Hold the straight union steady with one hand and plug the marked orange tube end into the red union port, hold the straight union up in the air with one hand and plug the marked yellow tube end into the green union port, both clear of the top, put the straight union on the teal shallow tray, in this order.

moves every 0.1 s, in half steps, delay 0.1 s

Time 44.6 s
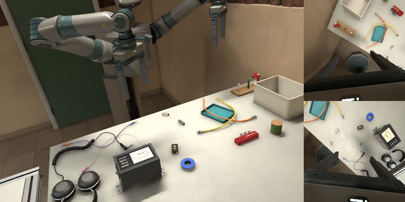C528 R471596452500600500449500414128e389531475 L576583540500600500449500414128e578531625

R498498503 L499498504
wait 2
R496500502500502500500
R492502501
R487506501501504498500
R483508503502506497500
R480512503502508497500
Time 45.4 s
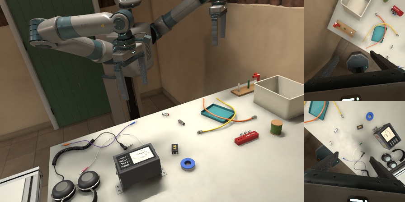C528 R470596452500600500449500414128e388532474 L576583541500600500449500414128e578531625

R479514502502508497500e483516500
R478518504504508498500
R478520504504508498500
R477524505505510496500
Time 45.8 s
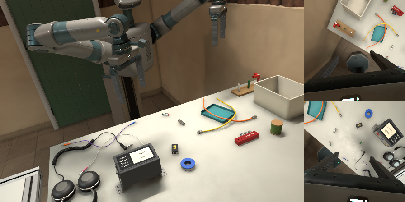C528 R467599451502600502444503417128e383536475 L576583540500600500449500414128e578531625

R477528505505510496500 L499498502
R477532508507510497500
R479534512507510497500
R481536516508510496500e479546492
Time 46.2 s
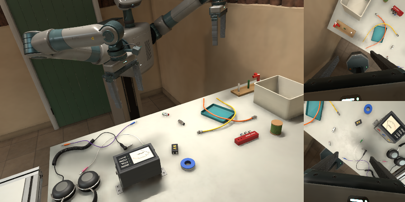C528 R463603452505600505440507420128e378542474 L576583540500600500449500414128e578531624

R484540518508510496500e478556489
R489542522511508495500e482560487
R494544523511508495500e485560487
R500544527511506495500e489562485
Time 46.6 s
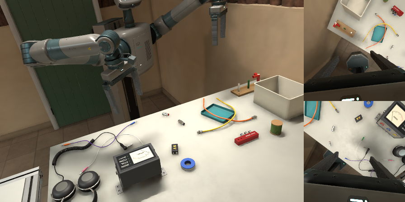C528 R460611455508599510435513425128e374551473 L576583540500600500449500414128e578531625

R505546531510506497500e497566480
R512546535510504497500e502566480
R518546537510502497500e509570477
R523544541510500497500e512570476
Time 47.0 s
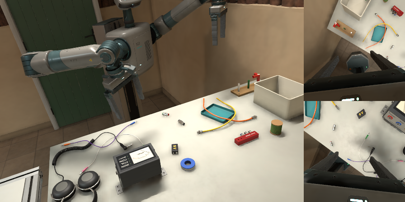C528 R461619458511598516433519428128e372561471 L576583540500600500449500414128e578531625

R527542541510498497500e517568476
R532538545510498497500e526564474
R535536547507496497500e531560473
R540532551507494497500e537556472
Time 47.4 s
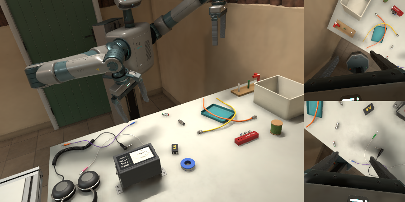C528 R466628466513597522434525430128e374572467 L576583540500600500449500414128e578531625

R542528552506494499500e542548471
R542524552504492501500e547544472
R542520552503492500500e550538474
R542516552500490500500e553532474
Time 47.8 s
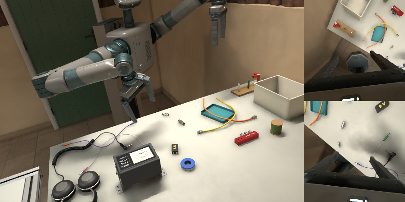C528 R473633474513596526436528428128e380581463 L576583540500600500449500414128e578531625

R542512552500490500500e555524475 Le499498494
R538508549497490500500e557516475
R538506549496490502500e561508477 Le497502493
R537502548494488501500e566502476
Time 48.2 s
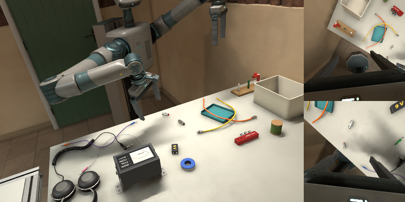C528 R480636482511596527440528425128e389585459 L576583540500600500449500414128e578530625

R533500543493488503500e561494480 Le497504493
R528498540492490501500e557492482
R523496536490490503500e556484483 Le499504494
R521494532490490503500e551478487
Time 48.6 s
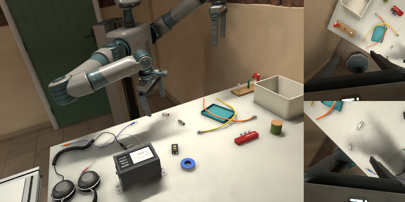C528 R487637489508597523445524420128e400585455 L576583540500600500449500414128e577530625

R518494527490492503500e551476490
R516492526489492502500e550476492
R512494521488494504500e545472492
R509492519488494504500e539468493
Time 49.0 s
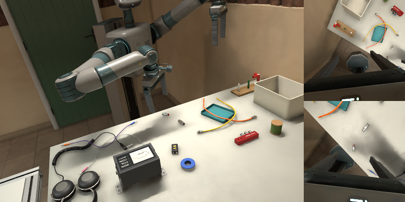C528 R490636494505598518449519416128e408581452 L576583540500600500449500414128e577530625

R507492515488494504500e540468496
R506490512489494502500e536472498
R505492511489494502500e533474499
R503492510489496502500e526472499
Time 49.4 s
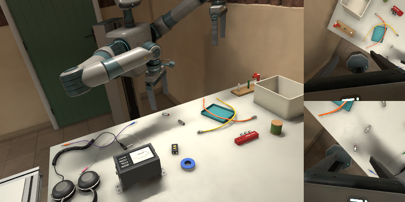C528 R492635496502599510452510413128e415575451 L576583540500600500449500414128e577530625

R501492508489498502500e524470500
R501492506492498501500e520474502
R499492504492498501500e514478500
Re513484502
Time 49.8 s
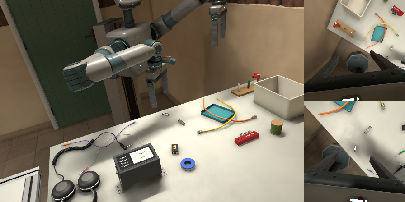C528 R492634497501600504454504411128e419570451 L576583540500600500449500414128e577530625

R499494502494498501500
hold
R500496503497500500500
R500496503497500500500
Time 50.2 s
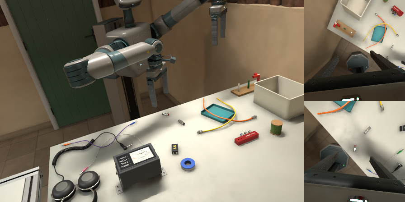C528 R492634497500600501455501411128e421568452 L576583540500600500449500414128e577530625

hold
hold
hold
R498498503
R498498503500500500460 L498498503500500500491
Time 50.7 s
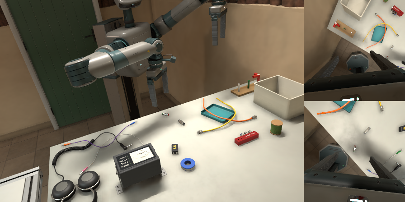C528 R493634497500600500455500411128e421568452 L576583540500600500449500414128e577530625

R498512503500500500460 L492512497500508500500
R500534503500500500460 L484532488500520500486
R499556502500500500460e502520497 L476554478500532500500
R499570502500500500460e505524496 L471566472500540500489
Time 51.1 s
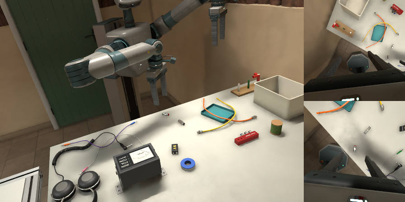C528 R492636498500600500455500411076e421569451 L575585540500600500446500416109e578531624

R499570502500500500486 L468572470498544499500
R499562504 L465574470498546499489
R499544504 L465574470497546500500
L465574470499544502489
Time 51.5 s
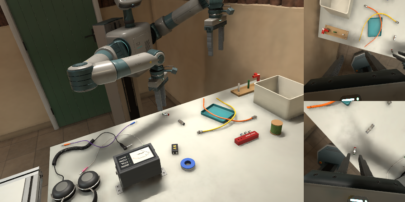C528 R492648497499600500455500411034e422573451 L570598534501600500426501433087e579538618

L466574468499544502500
R499498502 L464574467500546500489
L464574467500546500500
L466574468498546499489
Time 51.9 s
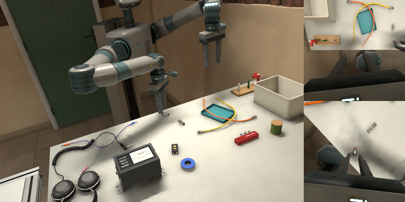C528 R492651498500600500455500411034e423574451 L565609529500600500412500452065e580547612

L466576468500544500500
L468574470498544499489e492548460
L466576468498546499500e489548457
L465576470498546499492e487548459
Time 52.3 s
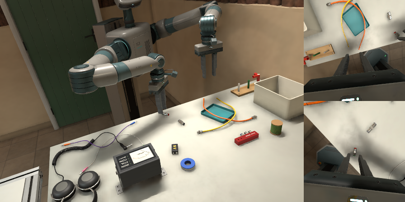C528 R492651497500600500455500411034e423574451 L558625522500600500402500481043e579556605

L465582470500544500500
L468586472500542500495
L473584476499536502500
L478572479497528500500
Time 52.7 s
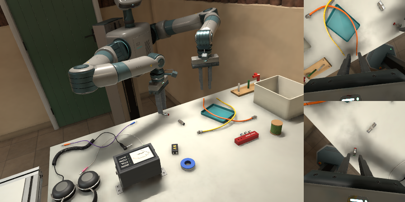C528 R492651497500600500455500411034e423574451 L552639516500600501400500509030e577565598

L486550488497518500500
L492526494498510499500
hold
hold
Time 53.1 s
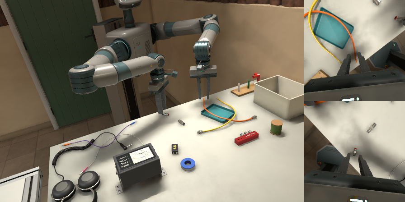C528 R492651497500600500455500411034e423574451 L549649513500600500402500522030e576572594

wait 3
R499496504 L499496504
L498494506
hold
L499496504
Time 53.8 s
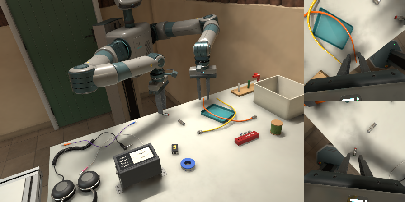C528 R492651498500600500455500411034e423574451 L549650513500600500403500523030e576572594

hold
hold
L499500502500500500497
R499502502 L499504502500498500500
R499506502 L497508500
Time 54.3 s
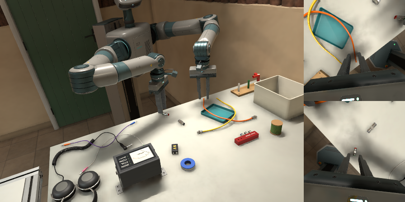C528 R492651498500600500455500411034e423574451 L549649514500600500403500523027e576572594

R499510502 L498510499500496500500
R500510503500498500500 L498512499
R500510503 L500512500
R500510503 L500512503500498500497
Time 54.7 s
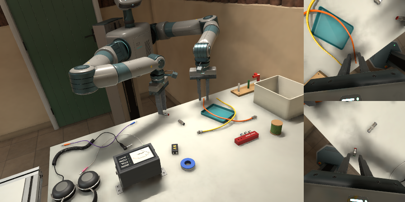C528 R492652498500600500455500411034e423575450 L549651513500600500402500521027e575573594

R499510502 L500510503
R499510502 L499510502
R499510502 L499510502
R500510503 L499512502
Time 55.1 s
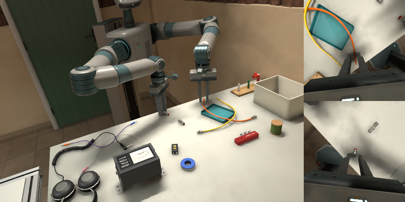C528 R492655497500600500456500410034e423576450 L549654513500600500402500520024e575574593

R500510503 L499512504
R499510504 L499512504
R498510503 L499512504
R498510503 L499512502
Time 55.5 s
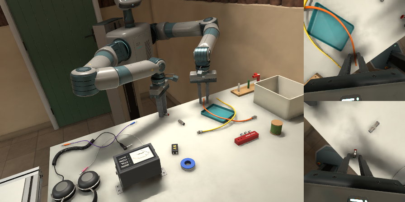C528 R493657497500600500456500410034e424577450 L549656513500600500402500520024e575576593

R499498502 L499498502
hold
hold
hold
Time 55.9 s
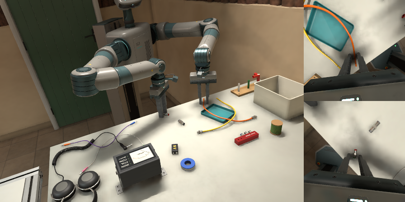C528 R492657498500600500456500410034e424577450 L549657513500600500402500520024e575576593

hold
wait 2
R498498503 L500500503
R495498504498502499466 L500502503497500500477
hold
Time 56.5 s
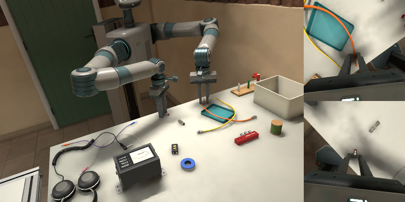C528 R492657498500600500456500410034e423577450 L549657513500600500402500520023e575576593

R495496504
hold
R499494502 L499496502
R500476503 L499476502
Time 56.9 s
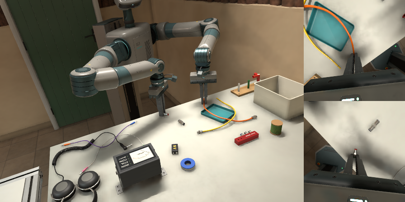C528 R492657498500600500455500411011e423577450 L549657513500600499402500520004e576577594

R500452503 L499452502502500501500
R505428506504502498500 L492426497503494507500
R513414509508508496500 L486414492502486514500
R525412513516516492500 L477412484502478521500
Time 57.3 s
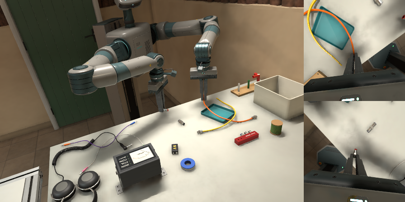C528 R492649498501600501454501411011e422575451 L548649513498600500402498518004e576573594

R536414518523522489500 L475418480503474527500
R545418520526526484500 L474422474501472530500
R549422520527528482500e478486504 L475424470500470532500
R549424520527528480500e475488504 L476422465498470530500
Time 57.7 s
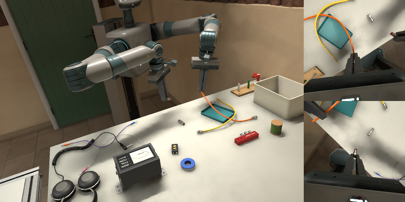C528 R499634500509599513444516419011e419571451 L544634508482598500402482503004e574570592

R549424520525528479500 L477422459497470532500
R549424520523528477500 L480420452495470531500
R550424519523530477500 L483420444494470530500
R552422517525530476500 L486418436492470529500
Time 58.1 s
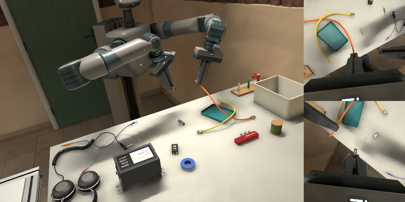C528 R507621503525594524434535433011e415569452 L540621501464593494408464485004e571568590

R550422516523528475500 L490414431491470530500
R550422516521528473500 L493414427489468529500
R551422514520528472500 L494416425488470528500
R551426507517526473500 L491422440487472525500
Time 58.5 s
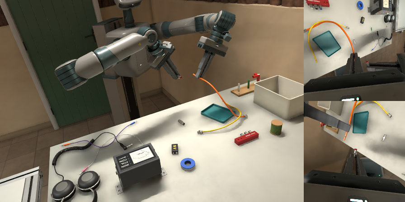C528 R515610505541586530430550449011e412569453 L539608490451586484418449473004e566566584

R548434498515524476500 L487434459488476521500
R538456488509516484500e496494502 L484456488492484514500
R527476482 L486478510
R515492486 L490492517
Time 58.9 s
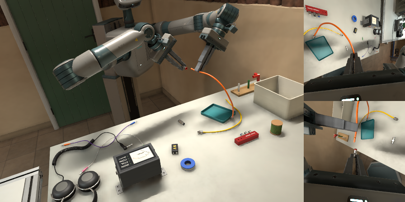C528 R525598504557576530432565465011e410568453 L536596481444577471431437465004e564565583

hold
hold
hold
hold
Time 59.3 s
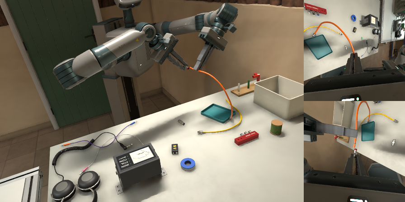C528 R526598502558576530432565465011e411568453 L536596483443577471432436465004e566565585

hold
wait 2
R499498504 L497498505
hold
hold
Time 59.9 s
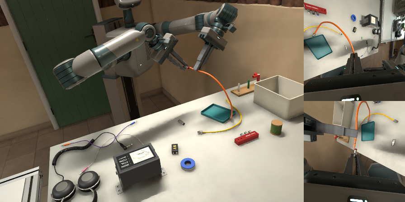C528 R526598502558576530432565465011e411568453 L536596483443577471432436465004e566565585

hold
L498502503
L494504501
L490504503
L491502506
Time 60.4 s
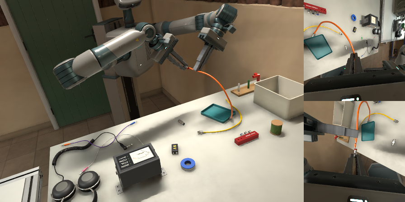C528 R526598502558576530432565465011e411568453 L535597483443577471432436465004e566565585

L492500511
L492498514
L492498514e506496509
L495498511
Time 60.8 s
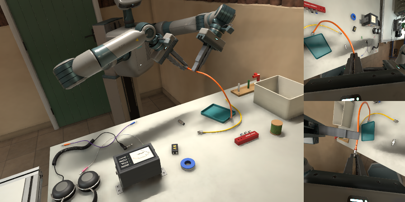C528 R526598502558576530432565465011e411568453 L534597484443577471431436465004e568566586

L496498509
hold
hold
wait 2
L495496511
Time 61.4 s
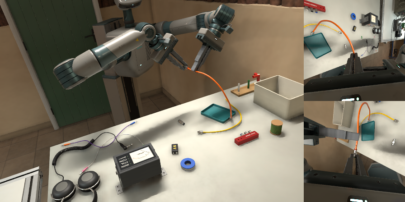C528 R526598503558576530432565465011e411568453 L533597485443577471432436465004e569565588

L491498516
L489498522
L488498524
L488498524
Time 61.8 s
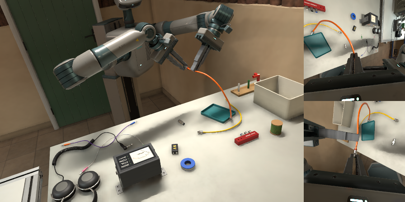C528 R526598503557576530432565465011e411568453 L533597486444577470432436465004e570565589

L488498521
L489498519
L488498521
L488498521
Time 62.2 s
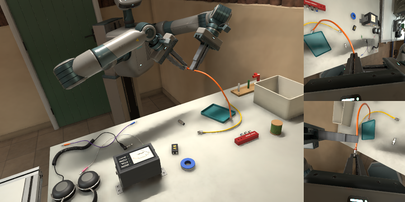C528 R525598504557576531432565465011e411568453 L532597488444577469432436465004e572565592

L487498522
L484498523
L484498523
L484498523
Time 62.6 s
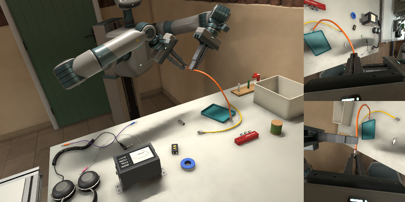C528 R525598504557576531433565464011e411568453 L532597489444577468432436465004e574565593

L485498524
L484498526
hold
L484498523
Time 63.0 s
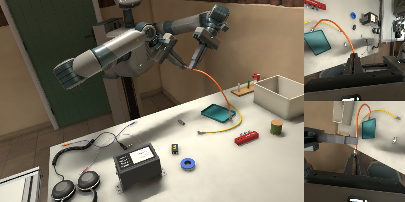C528 R525598505556576532433565464011e411568453 L531597490445577467432436465004e575565595

hold
hold
hold
L490498507
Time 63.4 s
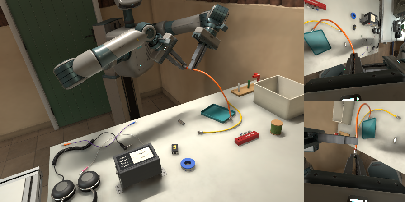C528 R525598505556576533433565464011e411568453 L531597490445577467432436465004e575565595

L497498493
L503498482
R505496489 L508500479
L507500483
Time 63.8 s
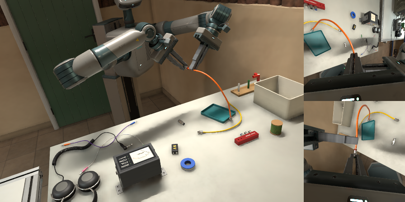C528 R526598503557576530432565465011e411568453 L532597488443577470432436465004e572565592

hold
L503498500
hold
hold
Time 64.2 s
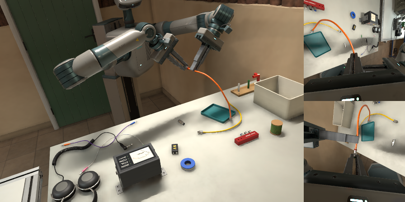C528 R526598502558576529432565465011e411568453 L533597486443577471432436465004e570565588

hold
L500500503
R498498506500500500510 L499498504
L498498506
hold
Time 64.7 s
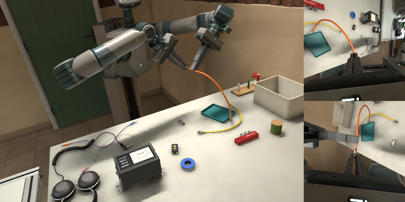C528 R526598502558576529432565465020e411568453 L533597486443577471432436465004e570565589

hold
R499498502
R503498492
R510498483
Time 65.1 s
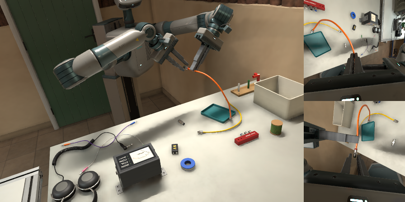C528 R526598502558576529432565465021e411568453 L532597486443577471432436465004e570565589

R515498472
R518498468
R516498470
R515498476
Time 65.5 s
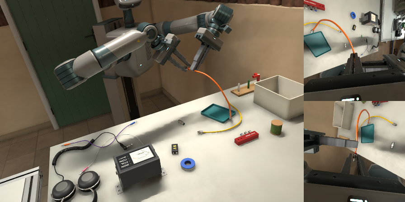C528 R528598498558576529432565465021e411568453 L532597486443577471432436465004e570565589

R509498487
hold
hold
hold
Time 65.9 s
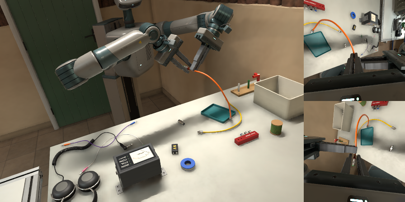C528 R530598494558576530432565465021e412569453 L532597486443577471432436465004e570565589

R498496503500500500479
hold
hold
hold
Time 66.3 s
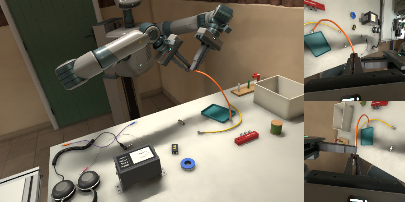C528 R530598494558576530432565465011e412569453 L532597486443577471432436465004e570565589

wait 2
L500500503498500499518
hold
L499498504
hold
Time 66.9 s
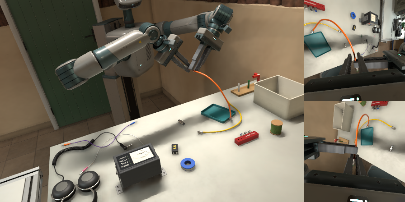C528 R530597494558576530432565465011e412569453 L533597486443577470431436465022e570565589

L509486504
L531470505501500498500
R508486496499494502500 L558476512505502493500
R521460481497482505500 L579512524510504483500
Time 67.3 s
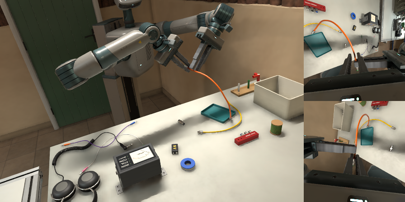C528 R530597494558576530432565465011e412569453 L534595486444577471431436465022e570564589

R537434465493470510500 L591554535515508472503
R548416456491462513500e604444503 L595582543517510466500
R554408452488458514500e618434510 L594592544517512463503
R554402448486458512500e628430520 L591594545517512463500
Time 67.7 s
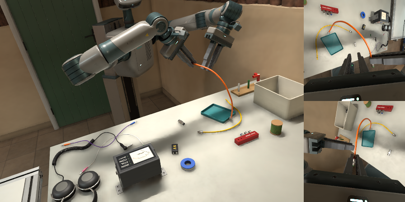C528 R535589489549580536435561454011e423563452 L549601490454586478422449464025e568562588

R548406446485458511500e630434528 L589596541516512460500
R542410444486458510500e629436536 L587598537516510460500
R531424443484458508500 L583602532515510459500
R516436443483458510500 L577602526513510460500
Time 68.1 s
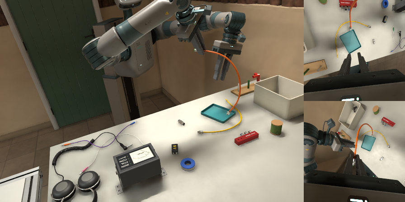C528 R544573478533585540446552434011e445551456 L565619497473596490410471466027e569565588

R497454442481458509500 L565602522513510465503
R478470441481458509500 L552598517510508473500
R461488438481458506500e539468528 L534590514507506480500
R445504436481458506500e511468520 L521576508505504486500
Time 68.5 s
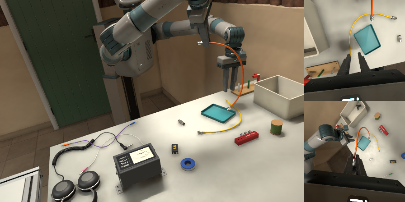C528 R545564468518590539463543418011e461544462 L578637500494600498405493470030e569571586

R434512434480458503500e488462514 L510554507501502491500
R427516433480458503500e476464510
R425518432480456503500e473468508 L501508506
R427520433482456502500e470476504
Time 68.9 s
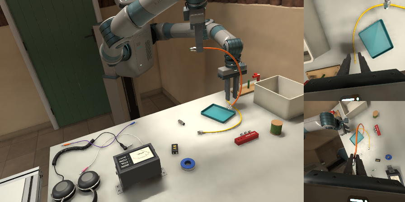C528 R535565456506594533485533407011e459537465 L581648501500600500404500472030e569576586

R428520432480456501500e468488497
R430520433481458499500e464498492
R434516438481460499500e464506489
R442514447484466498500e466510488
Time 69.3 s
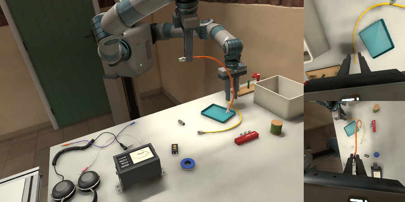C528 R522569444498597523510523403011e452534465 L581648501500600499404500472030e569576586

R458510463488474499500e480508491
R477504481
hold
R499498502
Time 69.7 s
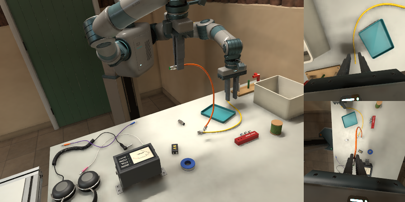C528 R514572436496599515527516405011e446535463 L581648501500600499404500472030e569576586

hold
hold
hold
hold
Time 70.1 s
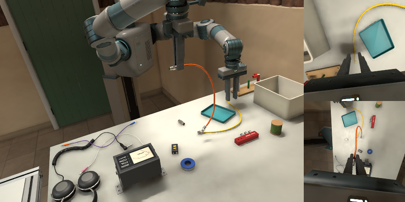C528 R514572436496599515527515405011e446535463 L581648501500600499404500472030e569576586

L497496500
R497496505
hold
hold
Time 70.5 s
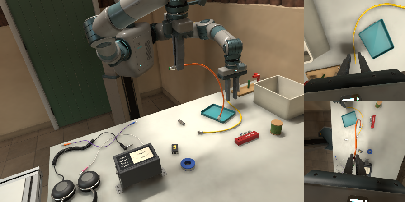C528 R514572436496599515527515405011e446535463 L581648501500600499404500472030e569576586

hold
L499498504
hold
hold
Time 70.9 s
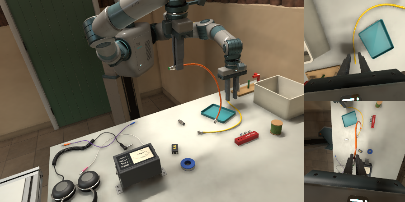C528 R513571436496599515527515405011e445535463 L581648500500600499404500472030e569576586

hold
hold
hold
hold
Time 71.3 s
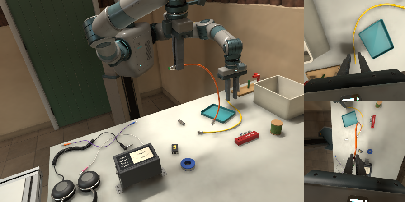C528 R513571436496599515527515405011e445535463 L581648501500600499404500472030e569576586

hold
hold
hold
hold
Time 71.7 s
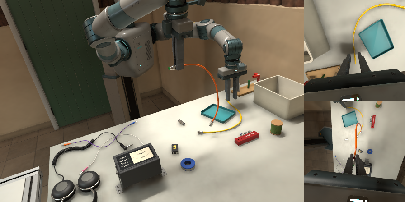C528 R513571436496599515527515405011e445535463 L581648501500600499404500472030e569576586

hold
hold
hold
hold
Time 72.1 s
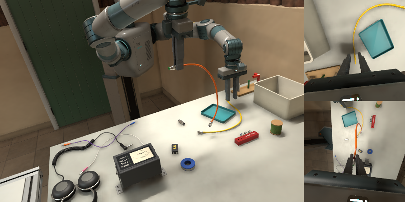C528 R513571436496599515527515405011e445535463 L581648501500600499404500472030e569576586

hold
hold
hold
hold
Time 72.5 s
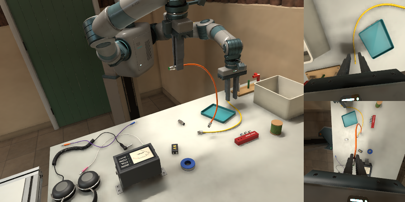C528 R513571436496599515527515405011e445535463 L581648501500600499404500472030e569576586

hold
hold
hold
hold
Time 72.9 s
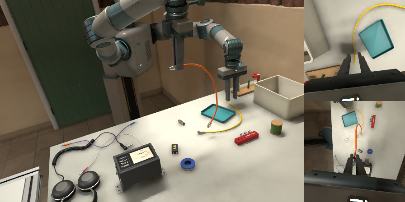C528 R513571436496599515527515405011e445535463 L581648501500600499404500472030e569576586

hold
hold
R501498516495488497500 L497514505500500500497
R505498528491474496500 L495532507
R507498542487464494500e482494502 L496546509
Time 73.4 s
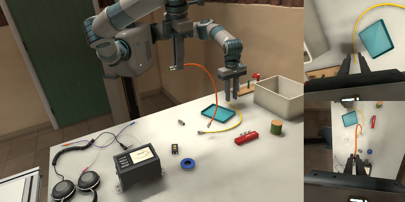C528 R514572437496599513530514406011e445535463 L581650501500600500404500472027e569576586

R508496547486458492500e478482507 L497544508500500500497
R510498549484456491500e474482506 L498530506
R510498549485456490500e476490503 L497514505500500500476
R511498550486456488500e480498498
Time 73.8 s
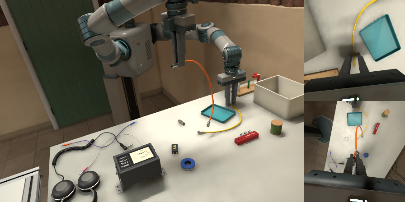C528 R516572444498600503553503416011e440533464 L580657501500600500404500472009e570581586

R511498550488456489500 L498494503
R513496551489456487500 L499474502
R513498551489456487500 L498450503499500502500
R512498553490456486500 L488420499497498505500
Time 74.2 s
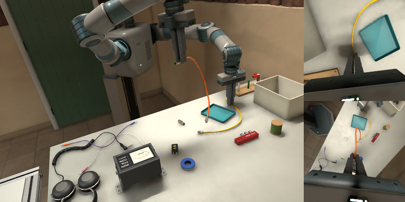C528 R518572452505600495574493433011e435533463 L580655501500600500404500472004e570580586

R512498553490456486500 L476402495495494511500
R512496555492456484500e479510495 L464388489493490520500
R513496554493456483500e479510495 L453382484491486526500
R515496555494456484500 L446378479489484529500
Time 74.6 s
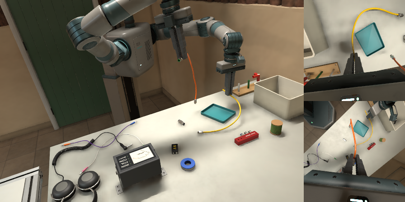C528 R520572460514599492586484452011e431535462 L577641500494600498405494469004e570573587

R513496554496456482500 L443376477488484531500
R515498555497456483500 L443374474485484531500e483458493
R514496556498456482500 L442374471484484533500e480458491
R513496558498456482500 L443374469482484532500
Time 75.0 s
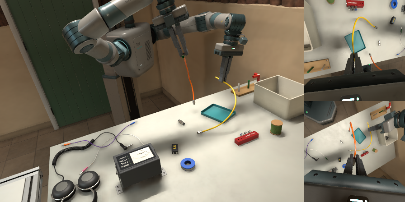C528 R523572470527596494594472481011e427537461 L566617495475596488412473460004e568565586

R513496558500456483500 L444374468482484532500
R513496558501454481500 L446374462481482533500
R513496558503454482500 L447374457480482532500
R512498560503456482500e490522490 L448376456480482532500
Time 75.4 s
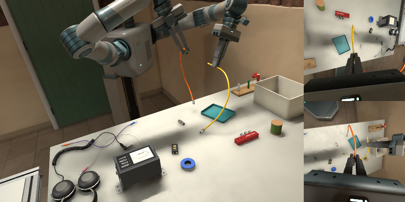C528 R526571479538592502592462507011e424541459 L557595489459588476424452456004e564558586

R510496561504456483500e493518493 L447378457478482531500
R510494561506456482500 L449390469480484528500
R510494561507456483500 L452410485481486523500
R510496561509456484500 L460442504
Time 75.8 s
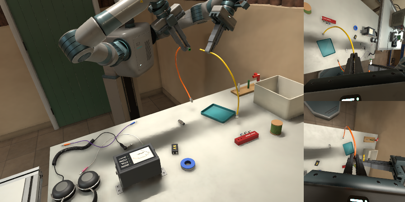C528 R528571489545588515583452530011e423544458 L548575481447576462439435455004e561552585

R510496561509456484500 L473472518
R507496556509460487500 L482492519498500503500
R505496545508468489500
R502496528506480492500
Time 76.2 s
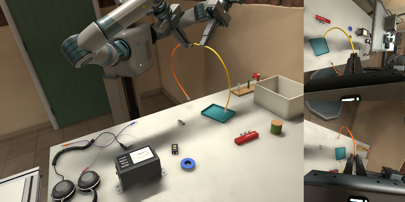C528 R530571499547583531568444547011e424548456 L543570483445572457443430456004e567552591

R501498516
hold
hold
hold
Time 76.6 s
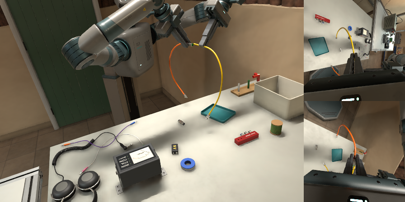C528 R530571501547581536564441550011e424550456 L543570483445572457443430456004e567552591

hold
hold
L499498504
hold
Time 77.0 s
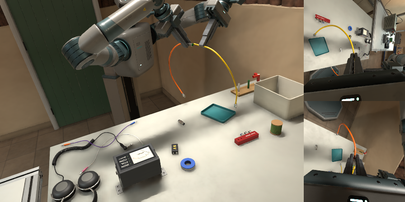C528 R531571501547581536564441550011e424550456 L543570483445572457443430456004e567552591

hold
hold
hold
hold
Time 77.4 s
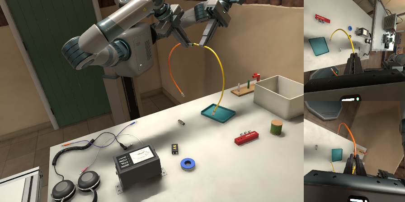C528 R531571501547581536564441550011e424550456 L543570483445572457443430456004e567552591

hold
hold
hold
hold
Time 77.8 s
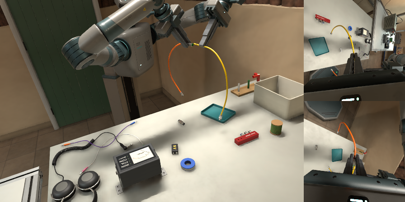C528 R531571501547581536564441550011e424550456 L543570483445572457443430456004e567552591

hold
hold
hold
hold
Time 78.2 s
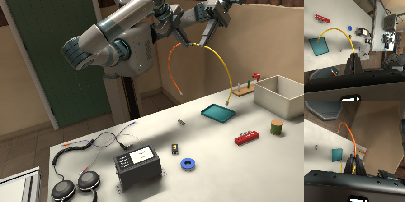C528 R531571501547581536564441550011e424550456 L543570483445572457443430456004e567552591

hold
hold
hold
hold
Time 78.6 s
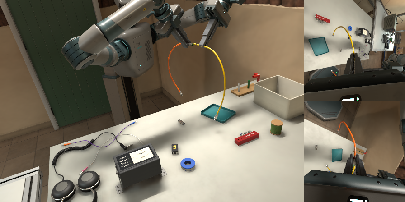C528 R531571501547581536564441550011e424550456 L543570483445572457443430456004e567552591

hold
hold
hold
hold
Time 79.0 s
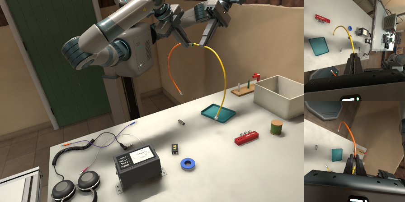C528 R531571501547581536564441550011e424550456 L543570483445572457443430456004e567552591

hold
hold
hold
hold
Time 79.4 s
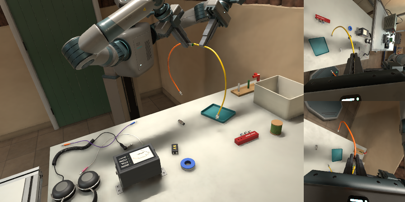C528 R531571501547581536564441550011e424550456 L543570483445572457443430456004e567552591

hold
hold
hold
hold
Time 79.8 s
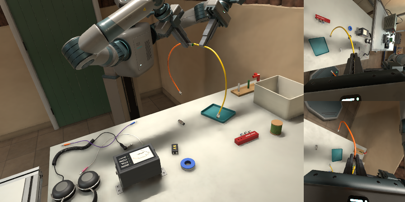C528 R531571501547581536564441550011e424550456 L543570483445572457443430456004e567552591

hold
hold
hold
hold
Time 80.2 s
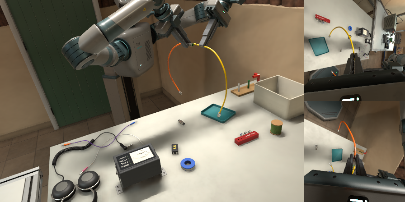C528 R531571501547581536564441550011e424550456 L543570483445572457443430456004e567552591

hold
hold
hold
hold
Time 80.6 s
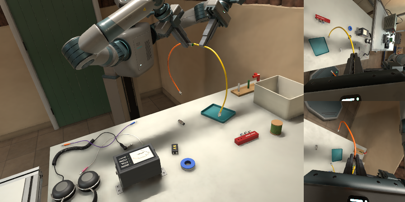C528 R531571501547581536564441550011e424550456 L543570483445572457443430456004e567552591

hold
hold
hold
hold
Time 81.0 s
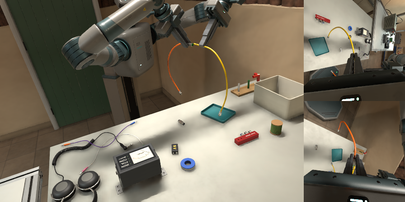C528 R531571501547581536564441550011e424550456 L543570483445572457443430456004e567552591

hold
hold
hold
L498498503493492495500
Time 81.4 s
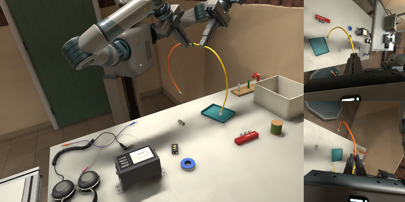C528 R531571501547581536564441550011e424550456 L543570483445572457443430456004e567552591

L495498504489486492500
L491498509489488492500
L491498513
L491498513
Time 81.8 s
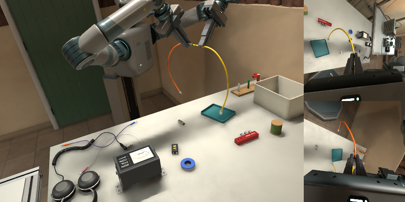C528 R531571501547581536564441550011e424550456 L542570484451571450443430456004e572552596

L490498510500500500500
hold
hold
L497498508
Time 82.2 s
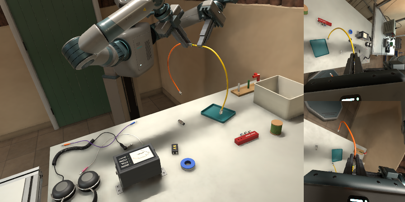C528 R530571501547581536564441550011e424550456 L541570484451571450443430456004e574552598

hold
hold
R502498501500500500500
hold
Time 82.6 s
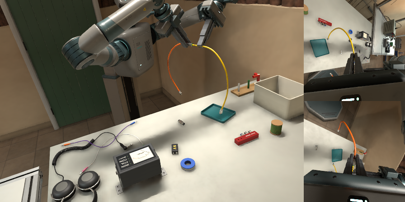C528 R530571501547581536564441550011e424550456 L542570485451571450443430456004e574552599

hold
hold
hold
L492496511
L488496516
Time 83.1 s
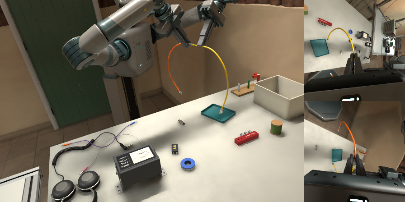C528 R531571501547581536564441550011e424550456 L542570485451571450443430456004e574552599

L483496520
L482498522
L482498522
L483498520
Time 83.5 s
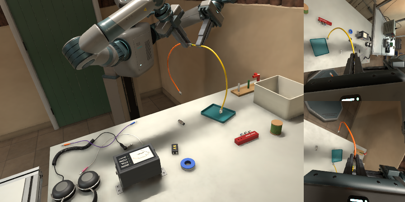C528 R530571502546581537564441550011e425550456 L540570487452571449443430456004e575552601

L484498518
L483498517
L482498519e500496503
L481498521
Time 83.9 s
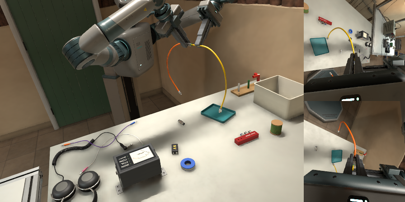C528 R530571502545581537564441550011e425550456 L540570488452571448444430456004e577552603

L481498521
L479498522
L481498521
R506496492497504498500 L479498522
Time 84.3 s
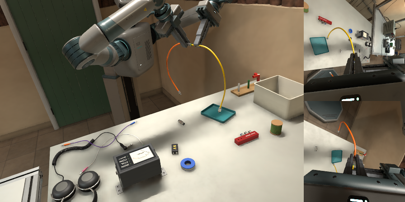C528 R530571503545581538564441550011e425550456 L539570489453571448444430456004e577551604

L479498522
L478498521
L479498519
hold
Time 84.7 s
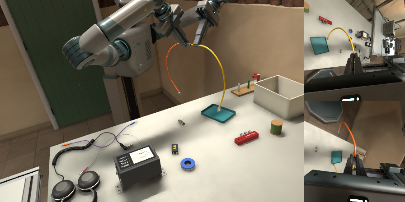C528 R529571503544581539564441550011e425550456 L538570490453571447444430456004e578551606

hold
hold
L490498507
L498498496
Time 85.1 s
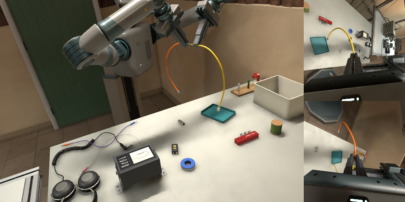C528 R529571503544581539564441550011e425550456 L538570490453571447444430456004e578551606

L505498486
L511498481
L509498487
hold
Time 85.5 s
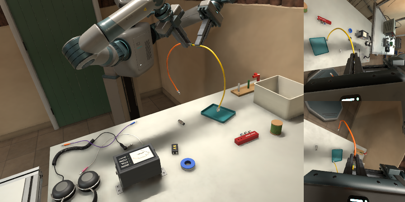C528 R531571501546581536564441550011e425550456 L540570487451571450443430456004e576552601

hold
hold
hold
hold
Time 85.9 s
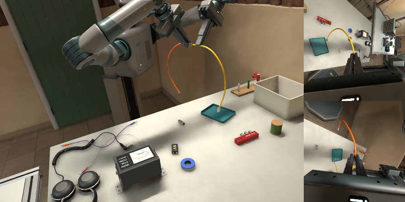C528 R531571501547581536564441550011e424550456 L540570486450571450443430456004e575552600

hold
hold
hold
hold
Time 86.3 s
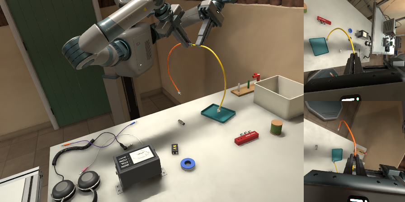C528 R531571501547581536564441550011e424550456 L540570486450571450443430456004e575552600

hold
L499498504498498499518
L500496507
L512482514
R497492500 L525468523501500498505
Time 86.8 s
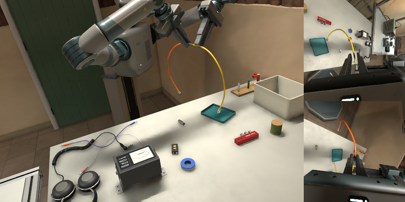C528 R531571501547581536564441550011e424550456 L540570486451571450443430456022e575552601

R492466484497502505500e504480508 L535464544505502496500
R484438464491506509500e510462514 L533470568512506494508
R473428431486512517500e512452518 L524484591516508492500
R461438406481516523500e514454518 L514494601520508489505
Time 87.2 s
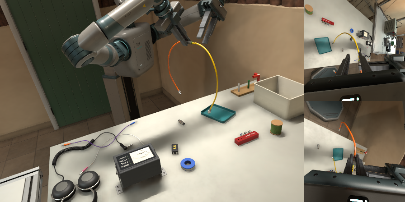C528 R529567498545582534566443550011e425547457 L545565492452574452442433455035e576548604

R453472383479518529500e511468513 L508502596520506489500
R449506375478520531500e507484507 L504502581519506491500
R451552386481518531500e500506497 L502502553
R460586408483516527500e493524490
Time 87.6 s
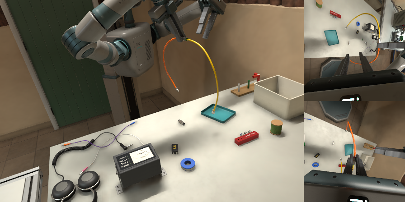C528 R522560480535591521578459548011e426541459 L548565508455581462436441450040e579544612

R476614437487512522500e493536485
R491626464488508516500e497544483
R506632487491504513500e504544483
R518630506493502510500e516542484
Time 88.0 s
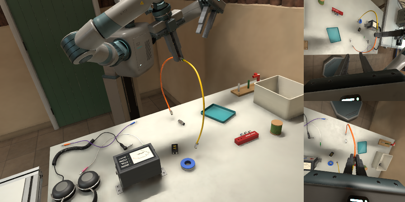C528 R517578466522597511586475544011e424547457 L548565511455582465435443450040e579544613

R533626519495500511500e535530488
R548620529496500509500e555522492
R565608536494500508500e577510498
R579596544494500508500
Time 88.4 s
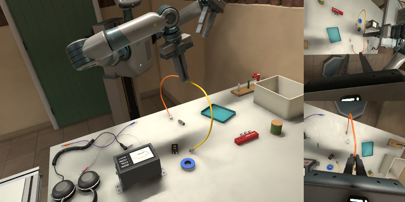C528 R522601468515598508588483544011e429552455 L548565511455582465435443450040e579544613

R589584551494500508500
R595578553494500508500
R597576554494500508500e632504525
R595576553494500508500e630508531
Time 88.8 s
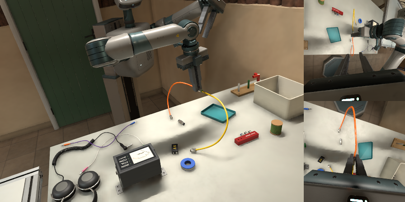C528 R537617475509599505589490544011e447553456 L548565511455582465435443450040e579544613

R589576551494500508500e625514535
R582576546495500507500e615524535
R563578535495500507500e592532529
R541578525497500505500e568534521
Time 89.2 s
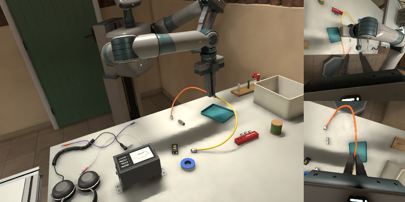C528 R553631484503600502589496545011e469555461 L548565511455582465435443450040e579543613

R522570513
R510558507497500500500
R502534504
R499516504
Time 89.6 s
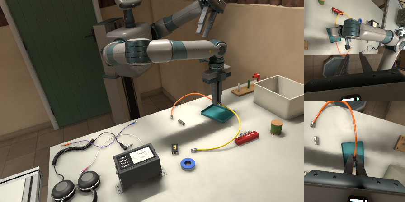C528 R559644486500600500589500545011e478560464 L548565511455582465435443450040e579543613

hold
hold
hold
hold
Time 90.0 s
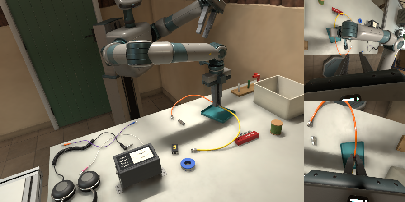C528 R559646487501600500589500545011e478561463 L548565511455582465435443450040e579543613

R500514503
R500530503
R499542502
R499542502
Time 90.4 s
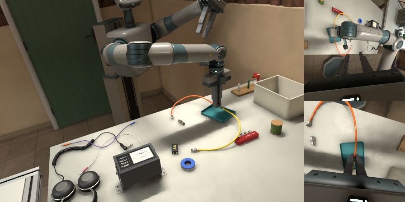C528 R559648487500600500589500545011e479562463 L548565511455582465435443450040e579543613

R499532502
R499522502
R499510502
hold
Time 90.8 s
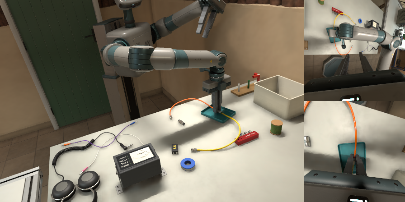C528 R559655486500600500589500545011e480566463 L548565511455582465435443450040e579543613

hold
hold
R499500504500500500510
R499500504500500500508
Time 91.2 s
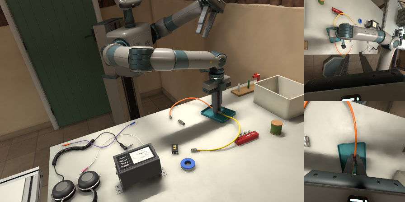C528 R559656486501600500589500545011e480567463 L548565511455582465435443450040e579543613

hold
hold
R499484502500500500503
R499464502e501478506
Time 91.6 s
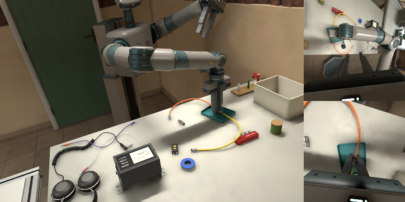C528 R559656487501600500589500545019e480567463 L548565511455582465435443450040e579543613

R500440497500500500504
R503424490
R507416473499500502509
R515414452
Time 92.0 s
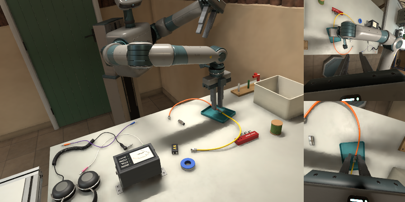C528 R559648486501600500589500545026e479562463 L548565511455582465435443450040e579544613

R518420437500500500505
R518432437e504480508
R513450450
R507470473
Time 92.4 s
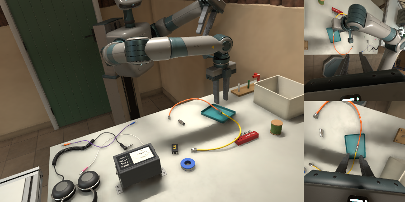C528 R562634476500600500589500545040e478558464 L548565511455582465435443450040e579544613

hold
hold
hold
hold
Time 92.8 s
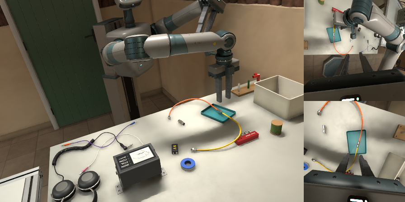C528 R563631472500600500589500545040e478556465 L548565511455582465435443450040e579543613

hold
hold
hold
hold
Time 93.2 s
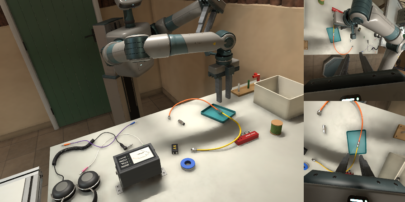C528 R563631472500600500589500545040e478556465 L548565511455582465435443450040e579543613

hold
hold
hold
hold
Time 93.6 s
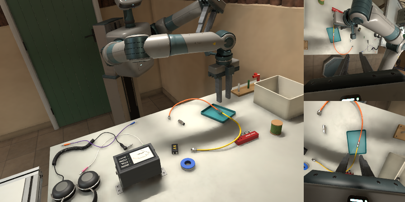C528 R563631472500600500589500545040e478556465 L548565511455582465435443450040e579543613

done
